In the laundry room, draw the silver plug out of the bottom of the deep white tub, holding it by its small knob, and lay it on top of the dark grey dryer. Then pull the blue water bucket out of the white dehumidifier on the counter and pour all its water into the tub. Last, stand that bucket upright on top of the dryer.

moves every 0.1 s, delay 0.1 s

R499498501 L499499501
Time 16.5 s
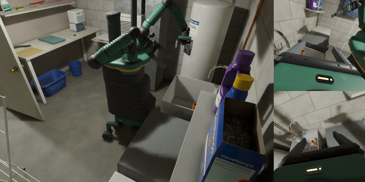C535 R548617494577558475462511408110e431620501 L598636595476530408403502526110e564556658

R499501501 L499501501
R499507501e500508500 L499507501e500508500
R499514502e500517500 L499515501e500517500
R499521501e500523500 L499522501e501523500
R499525501e499525501 L499524501e502524500
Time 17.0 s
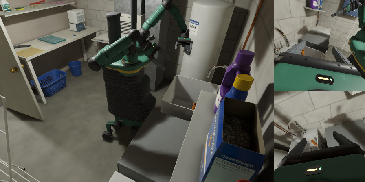C535 R548622494577558475462511408110e431624501 L598641595476530408403502526110e564559658

R499524501e499525501 L500524502e502524500
R499522502e500523500 L499522502e501523500
R499520502e500522500 L499520501e500522500
R499519501e500521500 L499519501e499521500
R499519501e500521500 L499520501e500521500
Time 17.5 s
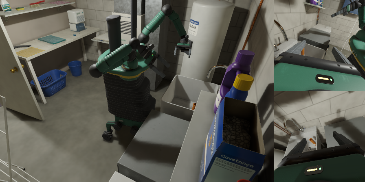C535 R548634494577558475462511408110e431637502 L598654595476530408403502526110e565572658

R499518501e500520500 L499519501e500520500
R499514501e501516499 L499514501e497518500
Re501509499 Le496511500
hold
hold
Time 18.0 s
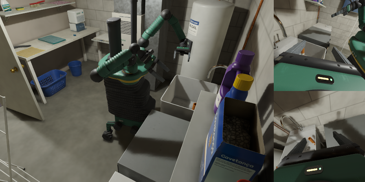C535 R548642494577558475462511408110e431645501 L598661595476530408403502526110e564581658

hold
L500500501
hold
L503508498501499500460
L509528491505497501460
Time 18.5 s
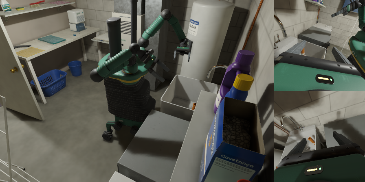C535 R548642494577558475462511408110e431645501 L598661595476530408403502526110e564581658

L515544485507496501460
L518550484508495501460
L519551484509495501466
L518550485509495501500
L517550485509494500500
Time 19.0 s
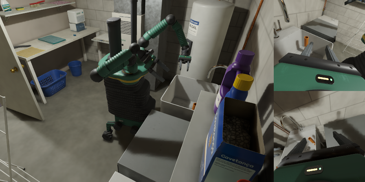C535 R548642494577559475462511408110e431645501 L605682588481540410402497520051e574591654

L516551485509494500500
L516551485509494500500
L516551485509493500500
L515551484510493500500e513528479
L515551484510493500500e511529477
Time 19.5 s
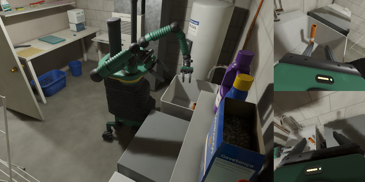C535 R548642494577559475462511408110e431645501 L615712579489554416401493509046e584606647

L514551484510493499500e509531477
L514551484510493499500
L513551484510493499500
L513551484510492498500
R500499502 L512552485509491498500
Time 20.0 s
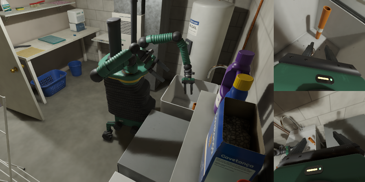C535 R548642494577558475462511408110e431645501 L621737571496566425400492498046e589623635

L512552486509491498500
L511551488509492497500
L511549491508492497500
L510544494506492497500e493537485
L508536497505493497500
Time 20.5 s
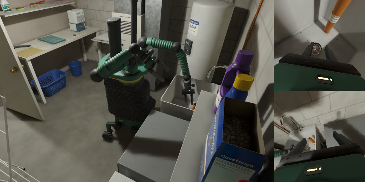C535 R548642494577559475462511408110e431645501 L627767563509578438402497482046e589643626

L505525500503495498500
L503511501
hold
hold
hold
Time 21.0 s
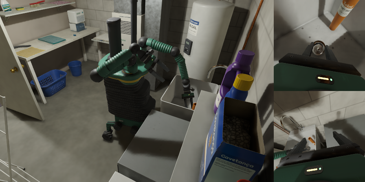C535 R548642494577558475462511408110e431645501 L629776563514580441403500477046e587653623

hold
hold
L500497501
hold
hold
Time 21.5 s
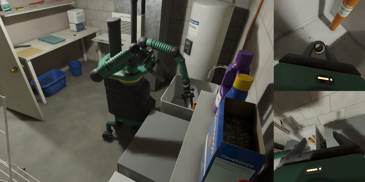C535 R548642494577558475462511408110e431645501 L629776563514580441403500477046e587653623

hold
L487500497500507500500
L474501493501514500500
L468501492501517500500
L469502492500517500500
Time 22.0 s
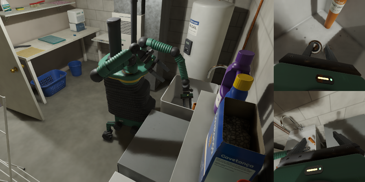C535 R548642494577558475462511408110e431645501 L623776561507580440401500489046e586653621

L471507492500516500500
L476512493500513500500
L485515494500508500500
L493517497
L498517499
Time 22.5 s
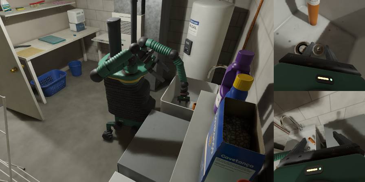C535 R548642494577558475462511408110e431645501 L611782557493580441401500511046e583658617

L500514500
L500508500
hold
hold
hold
L500498501500500500460
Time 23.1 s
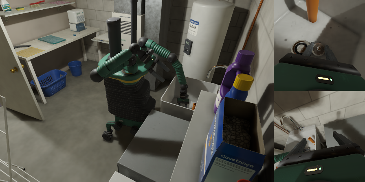C535 R548642494577558475462511408110e431645501 L611788556493580441401500511046e581666617

L500498501500500500460
L500498500499500500460
L499499500499500500472
hold
L499499501
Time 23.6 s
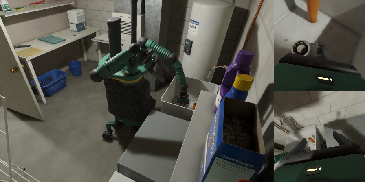C535 R548642494577558475462511408110e431645501 L611787556493580440401500511017e581666617

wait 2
L500488501
L500476500
L502462498e506460494
L503454497500499500500
L506447495500497500500
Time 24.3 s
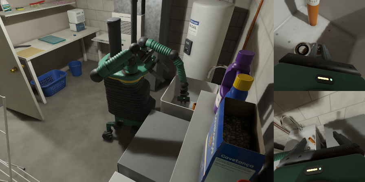C535 R548642494577558475462511408110e431645501 L612779556494580440401500511017e583656617

L508444494500496501500
L507443493500496501500
L505442494500495500500
L504442495500495500500
L503442496500494500500e484451497
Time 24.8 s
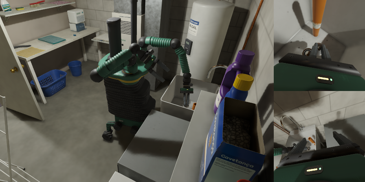C535 R548642494577558475462511408110e431645501 L615751553498580440400501503017e583629616

L500442498500494501500
L498442498500493501500
L497442501500493500500
L495443502500492500500
L493443503500491500500
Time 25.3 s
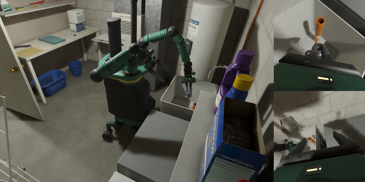C535 R548642494577558475462511408110e431645501 L616725551505580441400500493017e573603617

L491443504500491500500
L488444506499490500500
L488448508499490501500
L491467506500494501500
L497487503
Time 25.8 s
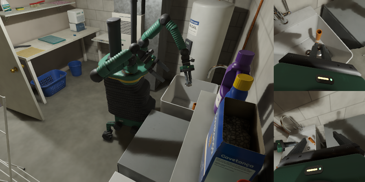C535 R548642494577558475462511408110e431645501 L611696553515580442403501476017e555582624

L500498500500500500500
L501499500
hold
hold
hold
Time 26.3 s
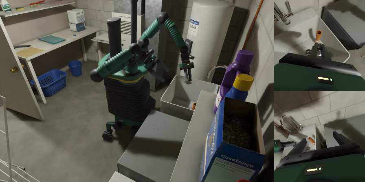C535 R548642494577559475462511408110e431645501 L610691554516580442404500473017e553580624

B500500499
B501497493
B502492480
B503487466
B504482454
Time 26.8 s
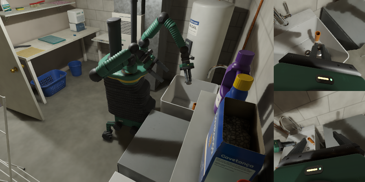C535 R545641492576558473460511409110e428645501 L608691550515580441403500475017e553580621

B505477443
B506474435
B506473429
B506472426
B506472427
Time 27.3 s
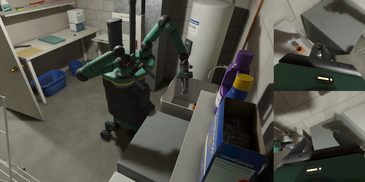C535 R515642468569559457441511420110e404645504 L590691511502580440400500497017e552580593

B506474431
B506476437
B505479445
B504483456
B503488469
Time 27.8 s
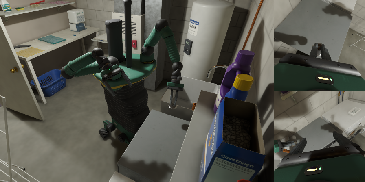C535 R476642451556558441423512438110e377645514 L559691474487580442402500522017e543580563

B501494484
hold
hold
hold
hold
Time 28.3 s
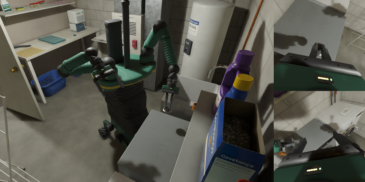C535 R467642449552558438419511442110e372644517 L551691467483580442404500528017e540580557

hold
hold
hold
hold
hold
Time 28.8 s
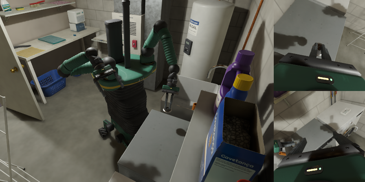C535 R467642449552558438419511442110e372645517 L551691467483580442404500528017e540580557

L505519498500495500500
L510539496500490500500
L511549497500490500500e518526477
L509545499500492500500e509526475
L505537500e501523477
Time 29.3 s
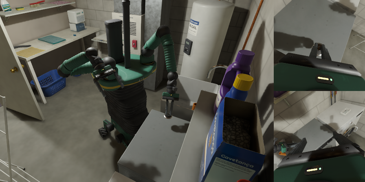C535 R467642449552559438419511442110e372645517 L554707466490580441401500517017e545587550

L502528501e498520481
L501521501e497516486
L500515501e498512490
L500508501e499507494
Le499502498
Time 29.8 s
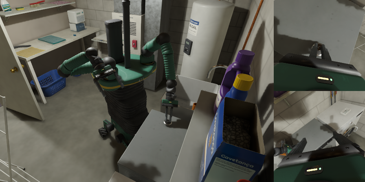C535 R467642449552559438419511442110e372645517 L555720465491580441401500515017e545596541

hold
hold
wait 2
L500499502
hold
hold
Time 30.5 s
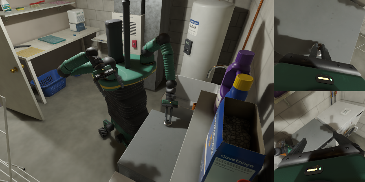C535 R467642449552558438419511442110e372645517 L555720465491580441401500515017e545597541

hold
L500499501
L500501501
L500502501
L500503501
L500503501
L500503501
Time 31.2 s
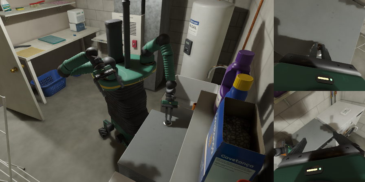C535 R467642449552558438419511442110e372645517 L555721465491580441401500515017e545598540

L501503502
L500498501
hold
hold
hold
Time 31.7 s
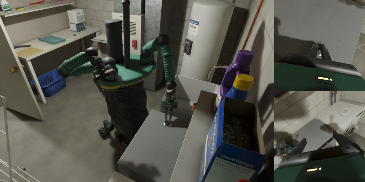C535 R467642449552559438419511442110e372645517 L555722465491580441401500515017e545598540

hold
hold
L501499502500500500538
hold
hold
hold
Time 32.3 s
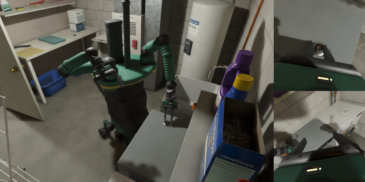C535 R467642449552558438419511442110e372645517 L555722465491580441401500515032e545598540

hold
hold
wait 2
L500492502
L500472505
L503454510499499500500
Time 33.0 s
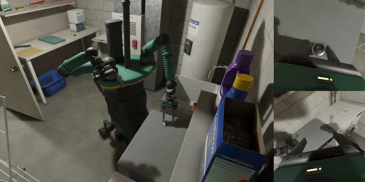C535 R467642449552559438419511442110e372645517 L555720466491580441401500515055e545598540

L510448517497498500500
L518454523494497500500
L528464529492496500500
L535472533490495501500
L538475535489494501500
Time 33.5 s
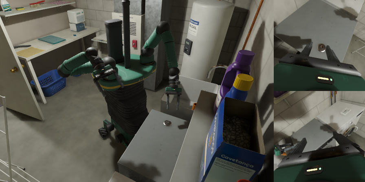C535 R467642449552558438419511442110e372645517 L564698476495575433400502509055e545582556

L538476535489494500500
L538477535489494500500
L538477535488493500500
L538477535488493501500
L538477535489494501500
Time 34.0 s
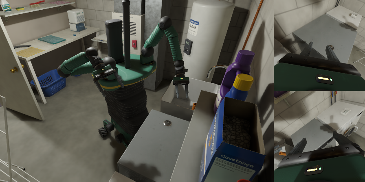C535 R467642449552558438419511442110e372645517 L584686494504559420400502497055e550577568

L538477536489494500500
L533479532490495500500
L519487519494497500500
hold
hold
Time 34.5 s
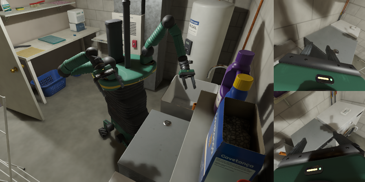C535 R467642449552558438419511442110e372645517 L599677508510547412401500489055e556576576

hold
hold
hold
hold
R502500501500499501500
R506502501500498502500
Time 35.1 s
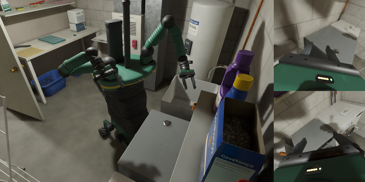C535 R467642449552559438419511442110e372645517 L598677508510547412401500489055e556576576

R512505501501496504500
R518509502501494507500
R522514503501492509500e508479481
R526517504501490511500e510475478
R529521505501488514500e515469473
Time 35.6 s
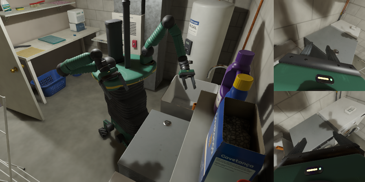C535 R475647449551566445425503434110e374639510 L598677508510547412401500489055e556576576

R532524506501487516500e520465469
R533526507500486517500e526462468
R532528508499485519500e531459469
R530529509497484521500e538457470
R527529509495483522500e545456473
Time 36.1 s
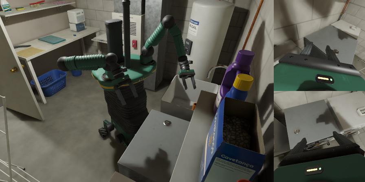C535 R492662452540581457446483418110e386620494 L598677508510547412401500489055e556576576

R524527507493482523500e551454479
R522524504491482524500e557453485
R519518501489483524500e562453492
R517512497487484523500e564454502
R515506493486485521500e563456512
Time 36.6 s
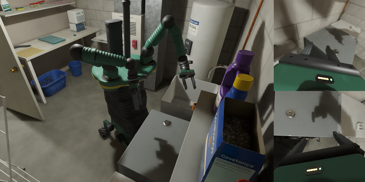C535 R503675453520587454482457411110e413596484 L599677508510547412401500489055e556576576

R512503491487489518500e560459523
R506505489492496511500e554463531 L500498501
R498510487499505501500e541471533
R490512485505515491500e528478531
R485512483508522483500e518484528
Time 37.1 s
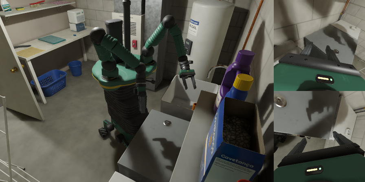C535 R507680447504582443502443418110e442576496 L599677508510547412401500489055e556576576

R484506479508526477500e512488525
R486498475507528472500e508490522
R490491473506530468500e505492520
R493486475506531465500e503494516
R496485478507531462500e501496511
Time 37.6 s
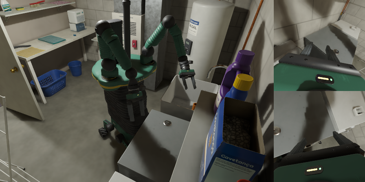C535 R501682436515585449446464424110e449570509 L599677508510547412401500489055e556576576

R497485481508530461500e499497506
R497486485508528462500e499499502
R496487488508526464500e499500500
R495487488508524466500e499501498
R493488489507522470500e498502496
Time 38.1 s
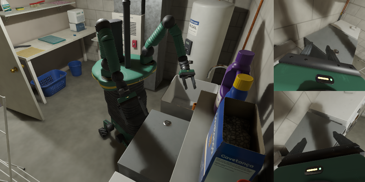C535 R499675426544571444410531469110e448568512 L599677508510547412401500489055e556576576

R492488491506519473500e498502496
R490489492505516477500e498501496
R491490493504512481500e499501496
R493492495503510486500
R495494497502507491500
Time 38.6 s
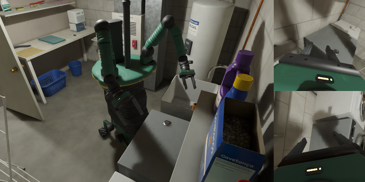C535 R495670421553557437426567498110e447569511 L599677508510547412401500489055e556576576

R496495498501504495500
hold
hold
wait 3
R499497502
hold
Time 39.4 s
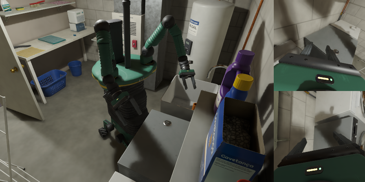C535 R494669420554553434432573504110e447569510 L599677508510547412401500489055e556576576

hold
hold
hold
B498499496
B494496491
B489494484
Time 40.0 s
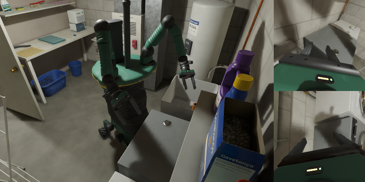C535 R492668420553553434432573504110e446569511 L598678507509547412401500489055e556576576

R497498501 B485491478
B481489472
B477487466
B473485460
B470483455
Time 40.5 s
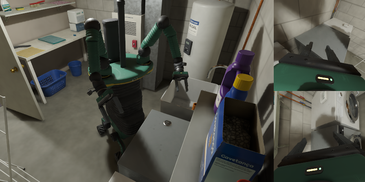C535 R465668424546553429433573511110e431569518 L579677499500547412400500500055e546576572

B466482449
B462480444
B459478440
B456477436
B454476431
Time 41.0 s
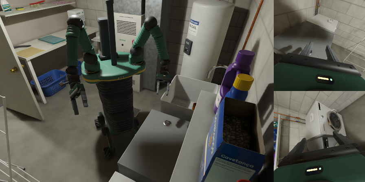C535 R418668437532553422436573523110e399569537 L544677490484547413402500518055e523576568

B451475427
B449474425
B447473422
B445472420
B444471418
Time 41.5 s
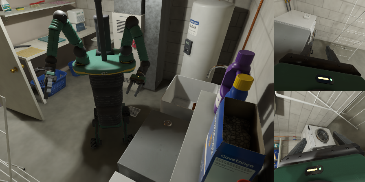C535 R346668477507553416446573542110e363569574 L482677489458547422412500547055e490576569

B442472417
B441472416
B441471416
B443471415
B444471416
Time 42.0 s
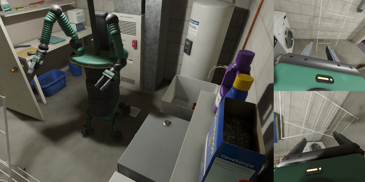C535 R290667541480553418462573556110e338568628 L423677510436547439431500573055e456576582

B444471417
B445471418
B446472420
B448474423
B450475426
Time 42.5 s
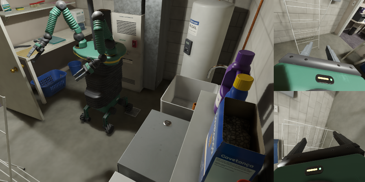C535 R258668608458553427480573565110e328568684 L377677541422547460454500589055e427576604

B452476430
B454476433
B457477437
B461479442
B464481446
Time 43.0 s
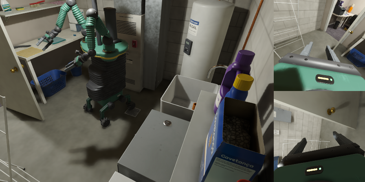C535 R247668683439553441499573568110e335568732 L342677585413547483481500598055e409576629

B467482451
B471484457
B475486463
B479488468
B483490474
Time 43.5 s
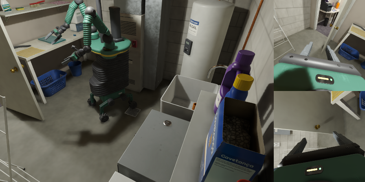C535 R251668728430553453510573567110e346568763 L328677615412547498498500600055e401576648

B487493481
B491495487
B496497493
B500498496
B504496492
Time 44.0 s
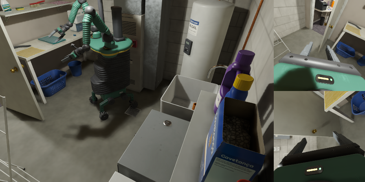C535 R253668742427553457514573566110e352568774 L324677625412547503504500600055e399576656

B509491484
B514486476
B518481468
B521476460
B525471453
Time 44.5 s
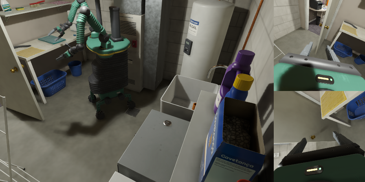C535 R245668758424553464520573565110e346569781 L306677635412547511512500599055e385576660

B528467446
B532464440
B534461434
B536458428
B538454425
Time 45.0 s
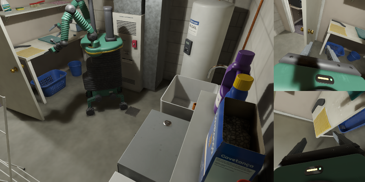C535 R233667799418553479532573560110e334569804 L268677667416546528532500595055e347576677

B540452423
B541451420
B541450418
B541450418
B541450419
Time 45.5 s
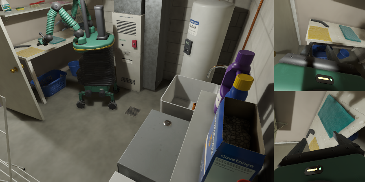C535 R228668871416553507550573546110e326569839 L219677735430547554561500579055e302576714

B541451420
B540452422
B538454424
B536457428
B534460433
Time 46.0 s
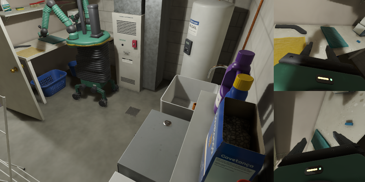C535 R245668934421553531561573530110e330569874 L196678806449547572581500558055e269576762

B532463439
B529467445
B525471451
B522475458
B518480466
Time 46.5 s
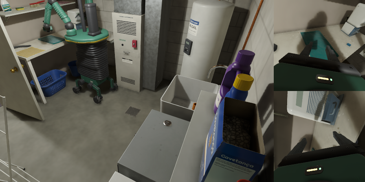C535 R269669975430553547566573516110e339569899 L194677861465547581592500539055e255576804

B514485474
B510490482
B505495490
hold
hold
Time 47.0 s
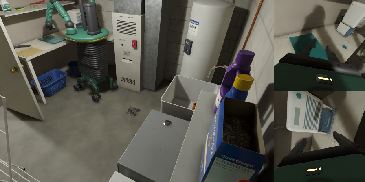C535 R279669987433553552567573511110e344569908 L196677879471547583595500532055e252576821

hold
hold
hold
hold
hold
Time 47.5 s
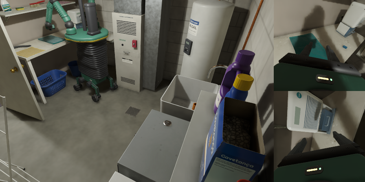C535 R279668987434553552567573511110e344569908 L196677879471547584595500532055e252576821

hold
hold
R494510513498499507460
R488521526496498513460
R488528528495498517460
R491527524495499517460
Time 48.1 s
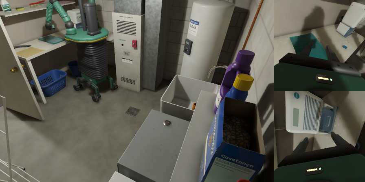C535 R277672992428549550560579510086e344574919 L196677878471547584595500533055e252576821

R493525518496500518500
R494524516497500518500
R494525515497500518500
R493525516497500518500
R494525516498501518500
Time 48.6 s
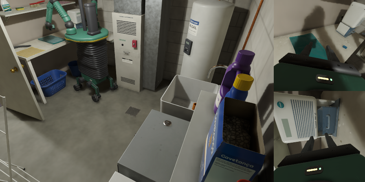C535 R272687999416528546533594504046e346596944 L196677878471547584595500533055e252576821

R494525515498501517500
R496523512498501516500
R497519509499501514500
R499511504500501509500
hold
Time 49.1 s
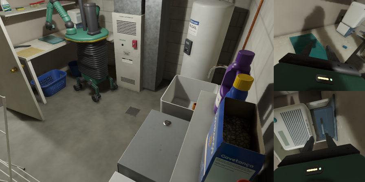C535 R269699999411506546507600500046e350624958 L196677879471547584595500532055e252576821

hold
hold
hold
R493502502
R486505506500501500500
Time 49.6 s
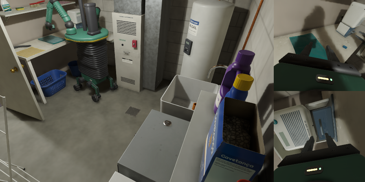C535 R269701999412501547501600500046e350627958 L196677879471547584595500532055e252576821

R482506508
R483505508
R483503508
R482501508
R482500508
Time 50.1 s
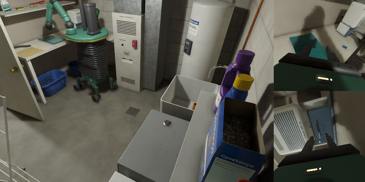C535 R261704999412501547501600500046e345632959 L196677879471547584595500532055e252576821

R484499508
R490498504
hold
R500498499
hold
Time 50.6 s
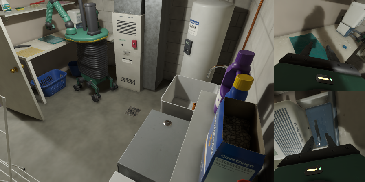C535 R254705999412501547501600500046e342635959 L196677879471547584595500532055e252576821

R500498499
R500498499500500500460
R500498499499500500460
R500498499499500500460
R500497499500500500469
hold
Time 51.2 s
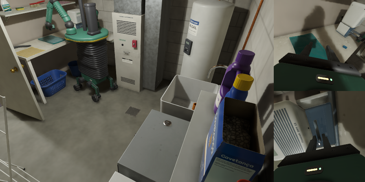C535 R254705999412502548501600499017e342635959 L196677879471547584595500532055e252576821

hold
R501498499
hold
hold
R504493497501500500500
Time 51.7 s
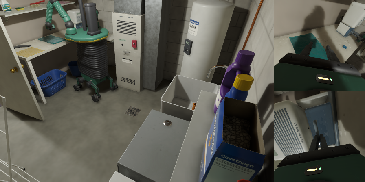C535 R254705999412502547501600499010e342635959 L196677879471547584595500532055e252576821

R509489495501499501500e501491499
R512489493e504491499
R515491491502500502500
R521494488
R527495485
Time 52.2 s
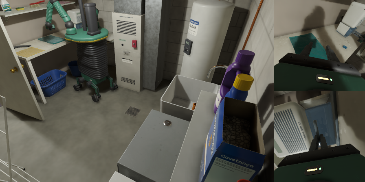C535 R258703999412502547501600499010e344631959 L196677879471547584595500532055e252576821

R533496482
R537495479
R539495479
R538495478e518493498
R534490476501501501500
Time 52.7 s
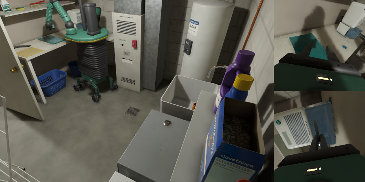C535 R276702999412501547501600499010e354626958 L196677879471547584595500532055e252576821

R529484474501503501500
R520476471501504501500
R512470470501505501500
R507466469501506501500
R505468471502506501500
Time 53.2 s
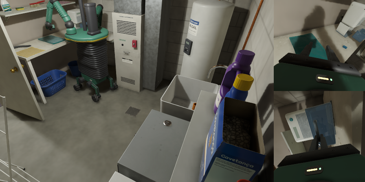C535 R290693994415501553501600499010e362615954 L196677879471547584595500532055e252576821

R503478481
hold
R500497499501500501500
hold
hold
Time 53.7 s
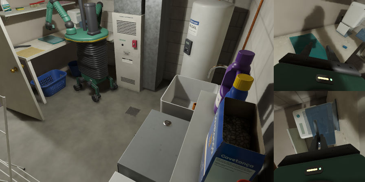C535 R291685987419501558501600500010e363608951 L196677879471547584595500532055e252576821

B499501501
B496504505
B491508512
B486512518
R500495495502500501500 B482517524
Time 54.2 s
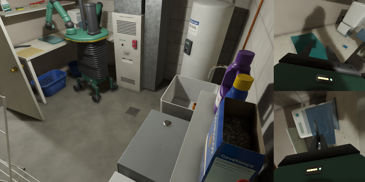C535 R289686984418501557501600499010e361608949 L196677875470547583594500534055e252576817

B478521529
B473524535
B469527541
B465530546
B461533550
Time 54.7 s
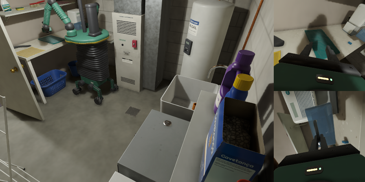C535 R275686960412500547500600500010e351609935 L195677840460547579589500545055e258576790

B457536554
B455539558
B452541561
B449542564
B447544567
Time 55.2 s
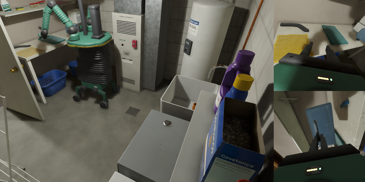C535 R259686921404500529500600500010e337609907 L203677788446547570579500561055e277576746

B446545569
B445546570
B444546571
B444546572
B444546571
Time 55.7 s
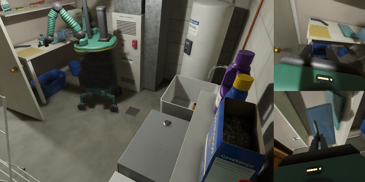C535 R249686862400500504500600500010e329609868 L229677719430547554561500579055e313576698

B445546570
B446545569
B447544568
B448543566
B451542562
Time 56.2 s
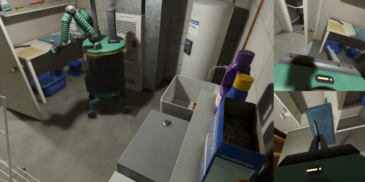C535 R256686797403501475501600500010e331609829 L278677655418547531535500594055e360576660

B454539559
B457536555
B461533550
B465531546
B468528542
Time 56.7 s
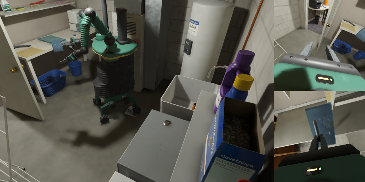C535 R276685749411500454500600501010e340608798 L329677615412547512514500599055e406576639

B472524536
R501497499 B477521530
B481517525
B486513519
B490508513
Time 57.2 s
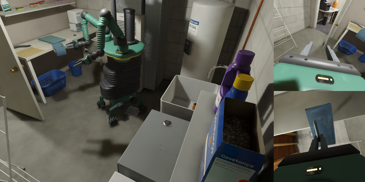C535 R291684725417500444499600501010e349609780 L361677598411546502502500600055e434576632

B495505507
B499502503
B502500505
B503499510
B505499515
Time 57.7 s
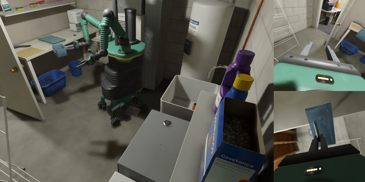C535 R294685718420500440500600500010e350609776 L368677595412547498498500600055e440576630

B507500520
B509500526
B511500532
B512499537
B514499541
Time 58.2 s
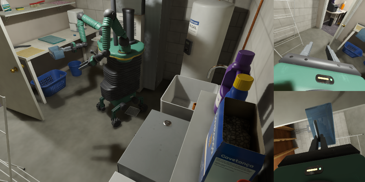C535 R291685703425500434500600500010e341609765 L375677586412547490489500599055e444576627

B515499546
B517499550
B518499555
B521498559
B522499562
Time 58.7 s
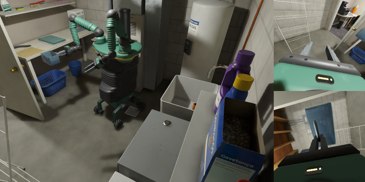C535 R288686669438500421500600500010e326609739 L392677569415547475471500596055e452576623

B523500565
B524500569
B525500573
B525500576
B525500578
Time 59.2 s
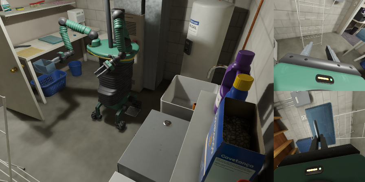C535 R293685621460500408500600500010e313609699 L419677551425547454448500585055e464576618

B526500580
B527500582
B527500583
B528499584
B530499585
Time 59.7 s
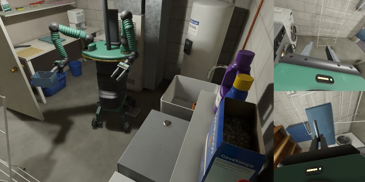C535 R317686568490500400500600500010e312609648 L458677540442547433424500566055e481576617

B530499586
B529500586
B528500586
B527501584
B527501584
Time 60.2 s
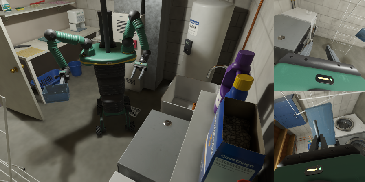C535 R353686526520500402500600500010e327608596 L496677540464547419409500541055e497576621

B527501583
B527500581
B526499579
B525499577
B524500575
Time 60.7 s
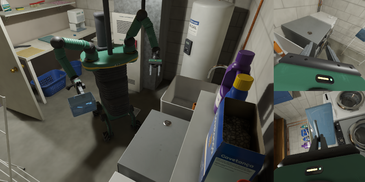C535 R404686495549500413500600500010e357609554 L536677553491547412401500510055e511576630

B523500572
B522499568
B522499565
B521500561
B519500557
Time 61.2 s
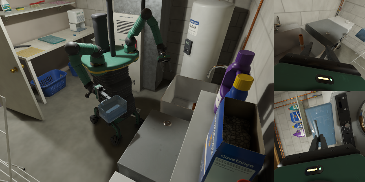C535 R458685482573500431500600500010e392609527 L567677576517547413402500481055e520576641

B517499553
B516499549
B515499544
B513499539
B511499534
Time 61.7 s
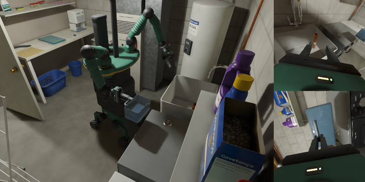C535 R495685482585500447500600500010e421609513 L584677596534547418408500462055e524576650

B510500530
B508500525
B506500519
B504499513
B503499508
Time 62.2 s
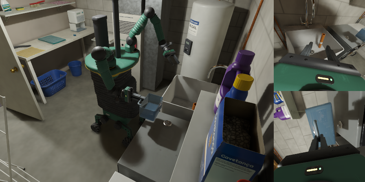C535 R515685486590500456500600500010e438609508 L591677608542547422412500452055e526576656

hold
hold
hold
hold
hold
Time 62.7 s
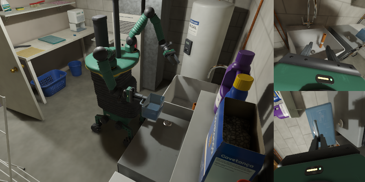C535 R517685486591500457500600500010e440609508 L592677610544547423413500451055e526576656

R517500514496496500500
R534503526493493501500
R543505532491491501500
R543505532491490502500
R542505532491490502500
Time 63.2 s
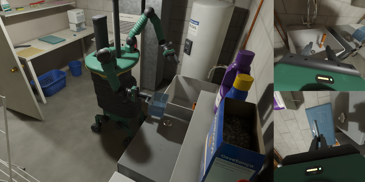C535 R529687494594499465498600492010e447613506 L592677610544547423413500451055e526576656

R541504533491491502500e533509503
R541504532491491501500
R542505532492491501500
R541505531492491502500
R541504532492491502500
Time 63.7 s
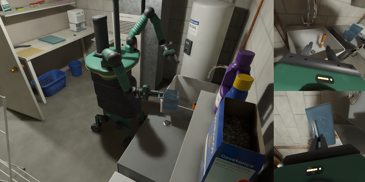C535 R549691508598499480497598478010e463618508 L592677610544547423413500451055e526576656

R541504532491490501500
R541505531491491501500e532508513
R540506531491491502500
R540505531491491502500
R540505531491491502500
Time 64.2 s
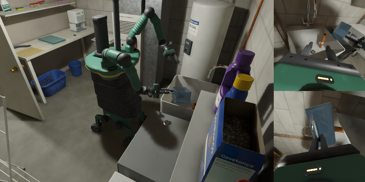C535 R571695524600501496498593463010e479622514 L592677610544547423413500451055e526576656

R539505530490491501500
R533505526486492501500
R526504521483494501500
R515502514482496500500
R506500508481497499500
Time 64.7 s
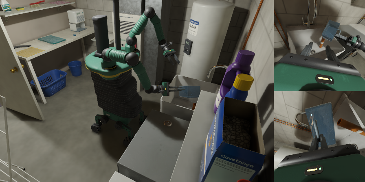C535 R592700540599507512501582442010e491624522 L592677610544547423413500451055e526576656

R501499504481498499500e510494512
R500499502482498499500
R500499503484498499500
R500499503487499498500
R499498503493499498500
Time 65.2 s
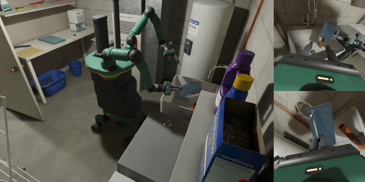C535 R595701543598512514504559419010e496621528 L592677610544547423413500451055e526576656

hold
R499497500
hold
hold
hold
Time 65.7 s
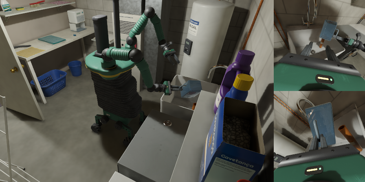C535 R595701544598512514506554416010e497621529 L592677610543547423413500451055e526576656

hold
hold
R499496500
hold
hold
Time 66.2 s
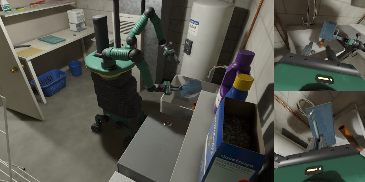C535 R595701543598512514505554416010e497621529 L592677610543547423413500451055e526576656

hold
hold
R499498502494500499500
R499499504489499499500
R499499505487499499500
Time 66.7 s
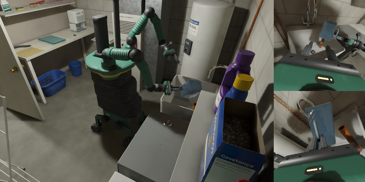C535 R595701543598512514505554416010e497621529 L592677610543547423413500451055e526576656

R499499505488498499500
R499499504488498499500
R500499504488498499500
R500499505488498499500
R499498505488498498500
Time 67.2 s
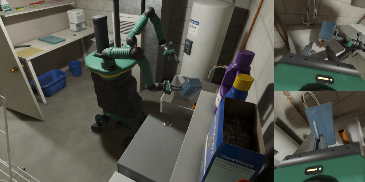C535 R595702546598515513508532405010e499618533 L592677610543547423413500451055e526576656

R499498506488498498500
R500498505488498499500
R500498505488498499500
R499497506488498499500
R499497506488498499500
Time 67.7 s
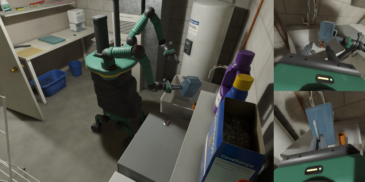C535 R595702548598517514512512401010e501617537 L592677610543547423413500451055e526576656

R500497506487498499500
R500498506488498498500
R500497507488497499500
R499497507487497499500
R499497507485497499500
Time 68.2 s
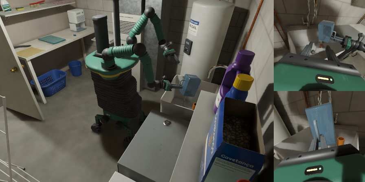C535 R595702551597520513516488402010e503614542 L592677610543547423413500451055e526576656

R499497508484497499500e506495516
R499497509484496499500
R499497509485497499500
R499497507486497499500
R499497504491498500500
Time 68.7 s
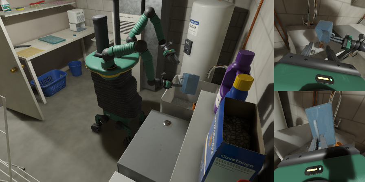C535 R595702556596523513522461410010e506611549 L592677610543547423413500451055e526576656

R499498502
hold
hold
hold
R499494500507502498500
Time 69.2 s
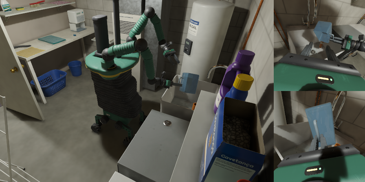C535 R596702557596525513523454414010e506610551 L592677610543547423413500451055e526576656

R499491500515504498500
R499490499519505498500
R499489499519505498500
R499489499518505498500
R499489500518505498500
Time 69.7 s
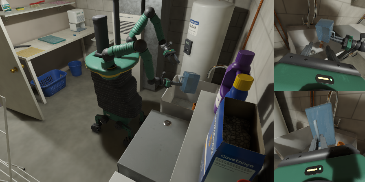C535 R596699557597520512516476404010e504610547 L592677610543547423413500451055e526576656

R499490500518505498500
R499490499519505498500
R499490500519505498500
R499490500518505498500
R499490499518505498500
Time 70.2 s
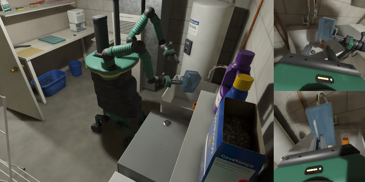C535 R596694556599515508507510401010e502611542 L592677610543547423413500451055e526576656

R498489498518505498500
R495490494518505497500
R491491489518505497500
R486492479518505497500e490502485
R481492471517506496500e486502481
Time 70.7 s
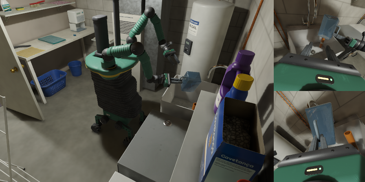C535 R594691554599510503498542409010e499612537 L592677610543547423413500451055e526576656

R474494463517506495500e482504476
R469496456516507495500e478505473
R467497453515506495500
R467497452514506495500
R467497452513506495500
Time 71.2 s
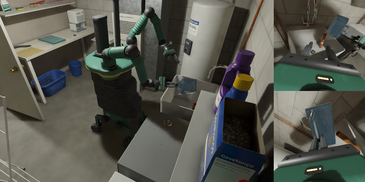C535 R583689536600505494493566425010e488613524 L592677610543547423413500451055e526576656

R468498452513506495500
R468498452513506495500
R467498452513506495500e474502484
R467497453513506495500e474501486
R467497453513507495500
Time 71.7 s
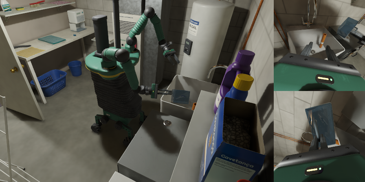C535 R564689509599499484492585447010e473614513 L592677610543547423413500451055e526576656

R467497453513507495500
R467498452513506495500
R467498452513506495500
R467498453513507496500
R467498453513507496500e480499496
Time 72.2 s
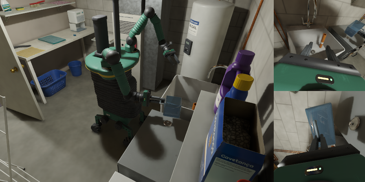C535 R547688483596497473495596471010e458616507 L592677610543547423413500451055e526576656

R467497453513507495500e480501496
R467499453512507495500e481503496
R467502454511506496500e480507495
R468507454508506497500e483513494
R468512455504506498500
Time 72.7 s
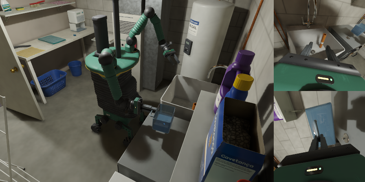C535 R532689461593498462499600493010e447617505 L592677610543547423413500451055e526576656

R471517459502505499500
R474521464500505499500
R483524477
R491526489
R498522498
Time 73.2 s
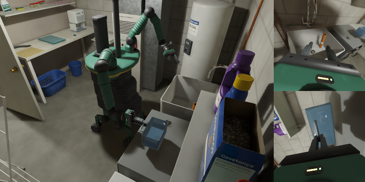C535 R516700438589499455501600500010e441631501 L592677609543547423413500451055e526576656

R500516501
R500507502
hold
hold
R500497502500500500500
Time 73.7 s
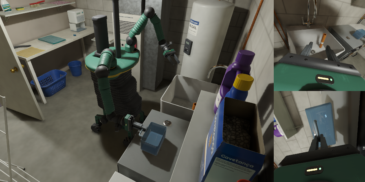C535 R516708437589499454501600500010e441638500 L592677610544547423413500451055e526576656

hold
R500498501
R500500501
R499501501
R499502502
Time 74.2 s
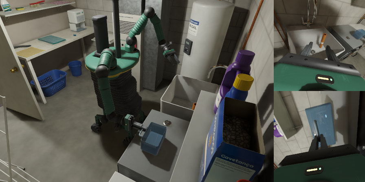C535 R516709437589499454501600500010e441639500 L592677610544547423413500451055e526576656

R499502502
R500502502
R500503501
R500498501500500500500
hold
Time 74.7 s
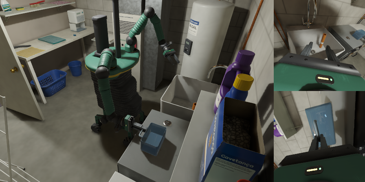C535 R516710437589498454501600499010e441641500 L592677610544547423413500451055e526576656

hold
hold
hold
hold
R500498501501500500540
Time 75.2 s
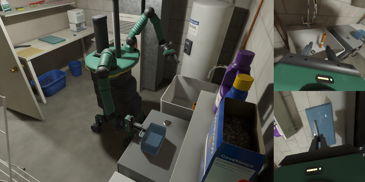C535 R516710437589499454501600499010e441640500 L592677610544547423413500451055e526576656

R500498501501500500540
R500498501500500500540
R499498501500500500528
hold
hold
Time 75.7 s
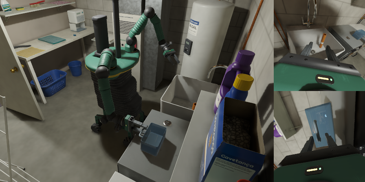C535 R516710437589500454501600500050e441640500 L592677610544547423413500451055e526576656

hold
hold
hold
hold
hold
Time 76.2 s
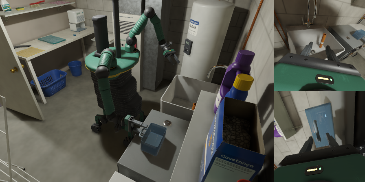C535 R516710437589500454501600500055e441640500 L592677610544547423413500451055e526576656

hold
R497498503
R483497510
R469495517
R462492520
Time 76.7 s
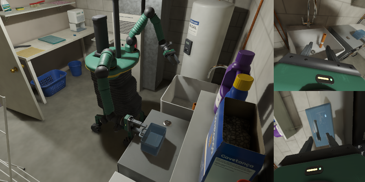C535 R515710438589500454500600500055e439639500 L592677610543547423413500451055e526576656

R463488520
R466482519e483480504
R468477518e486477505
R468474518
R471476516
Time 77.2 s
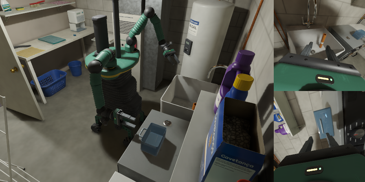C535 R495704448589500454500600500055e429629502 L592677610544547423413500451055e526576656

R482484510
hold
hold
R500498501
hold
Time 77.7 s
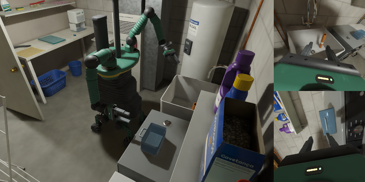C535 R487698452589500454500600500055e425622504 L592677610544547423413500451055e526576656

hold
hold
hold
hold
hold
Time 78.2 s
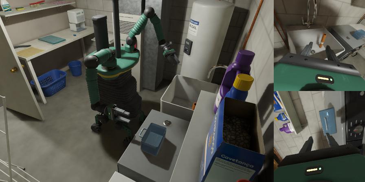C535 R487698452589500454500600500055e425622504 L592677610544547423413500451055e526576656

hold
hold
hold
hold
hold
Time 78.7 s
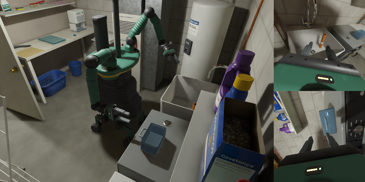C535 R487698452589500454501600500055e425622504 L592677610544547423413500451055e526576656

hold
hold
hold
hold
hold
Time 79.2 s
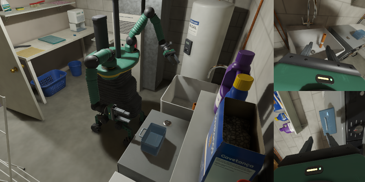C535 R487698452589500454501600500055e425622504 L592677610544547423413500451055e526576656

done
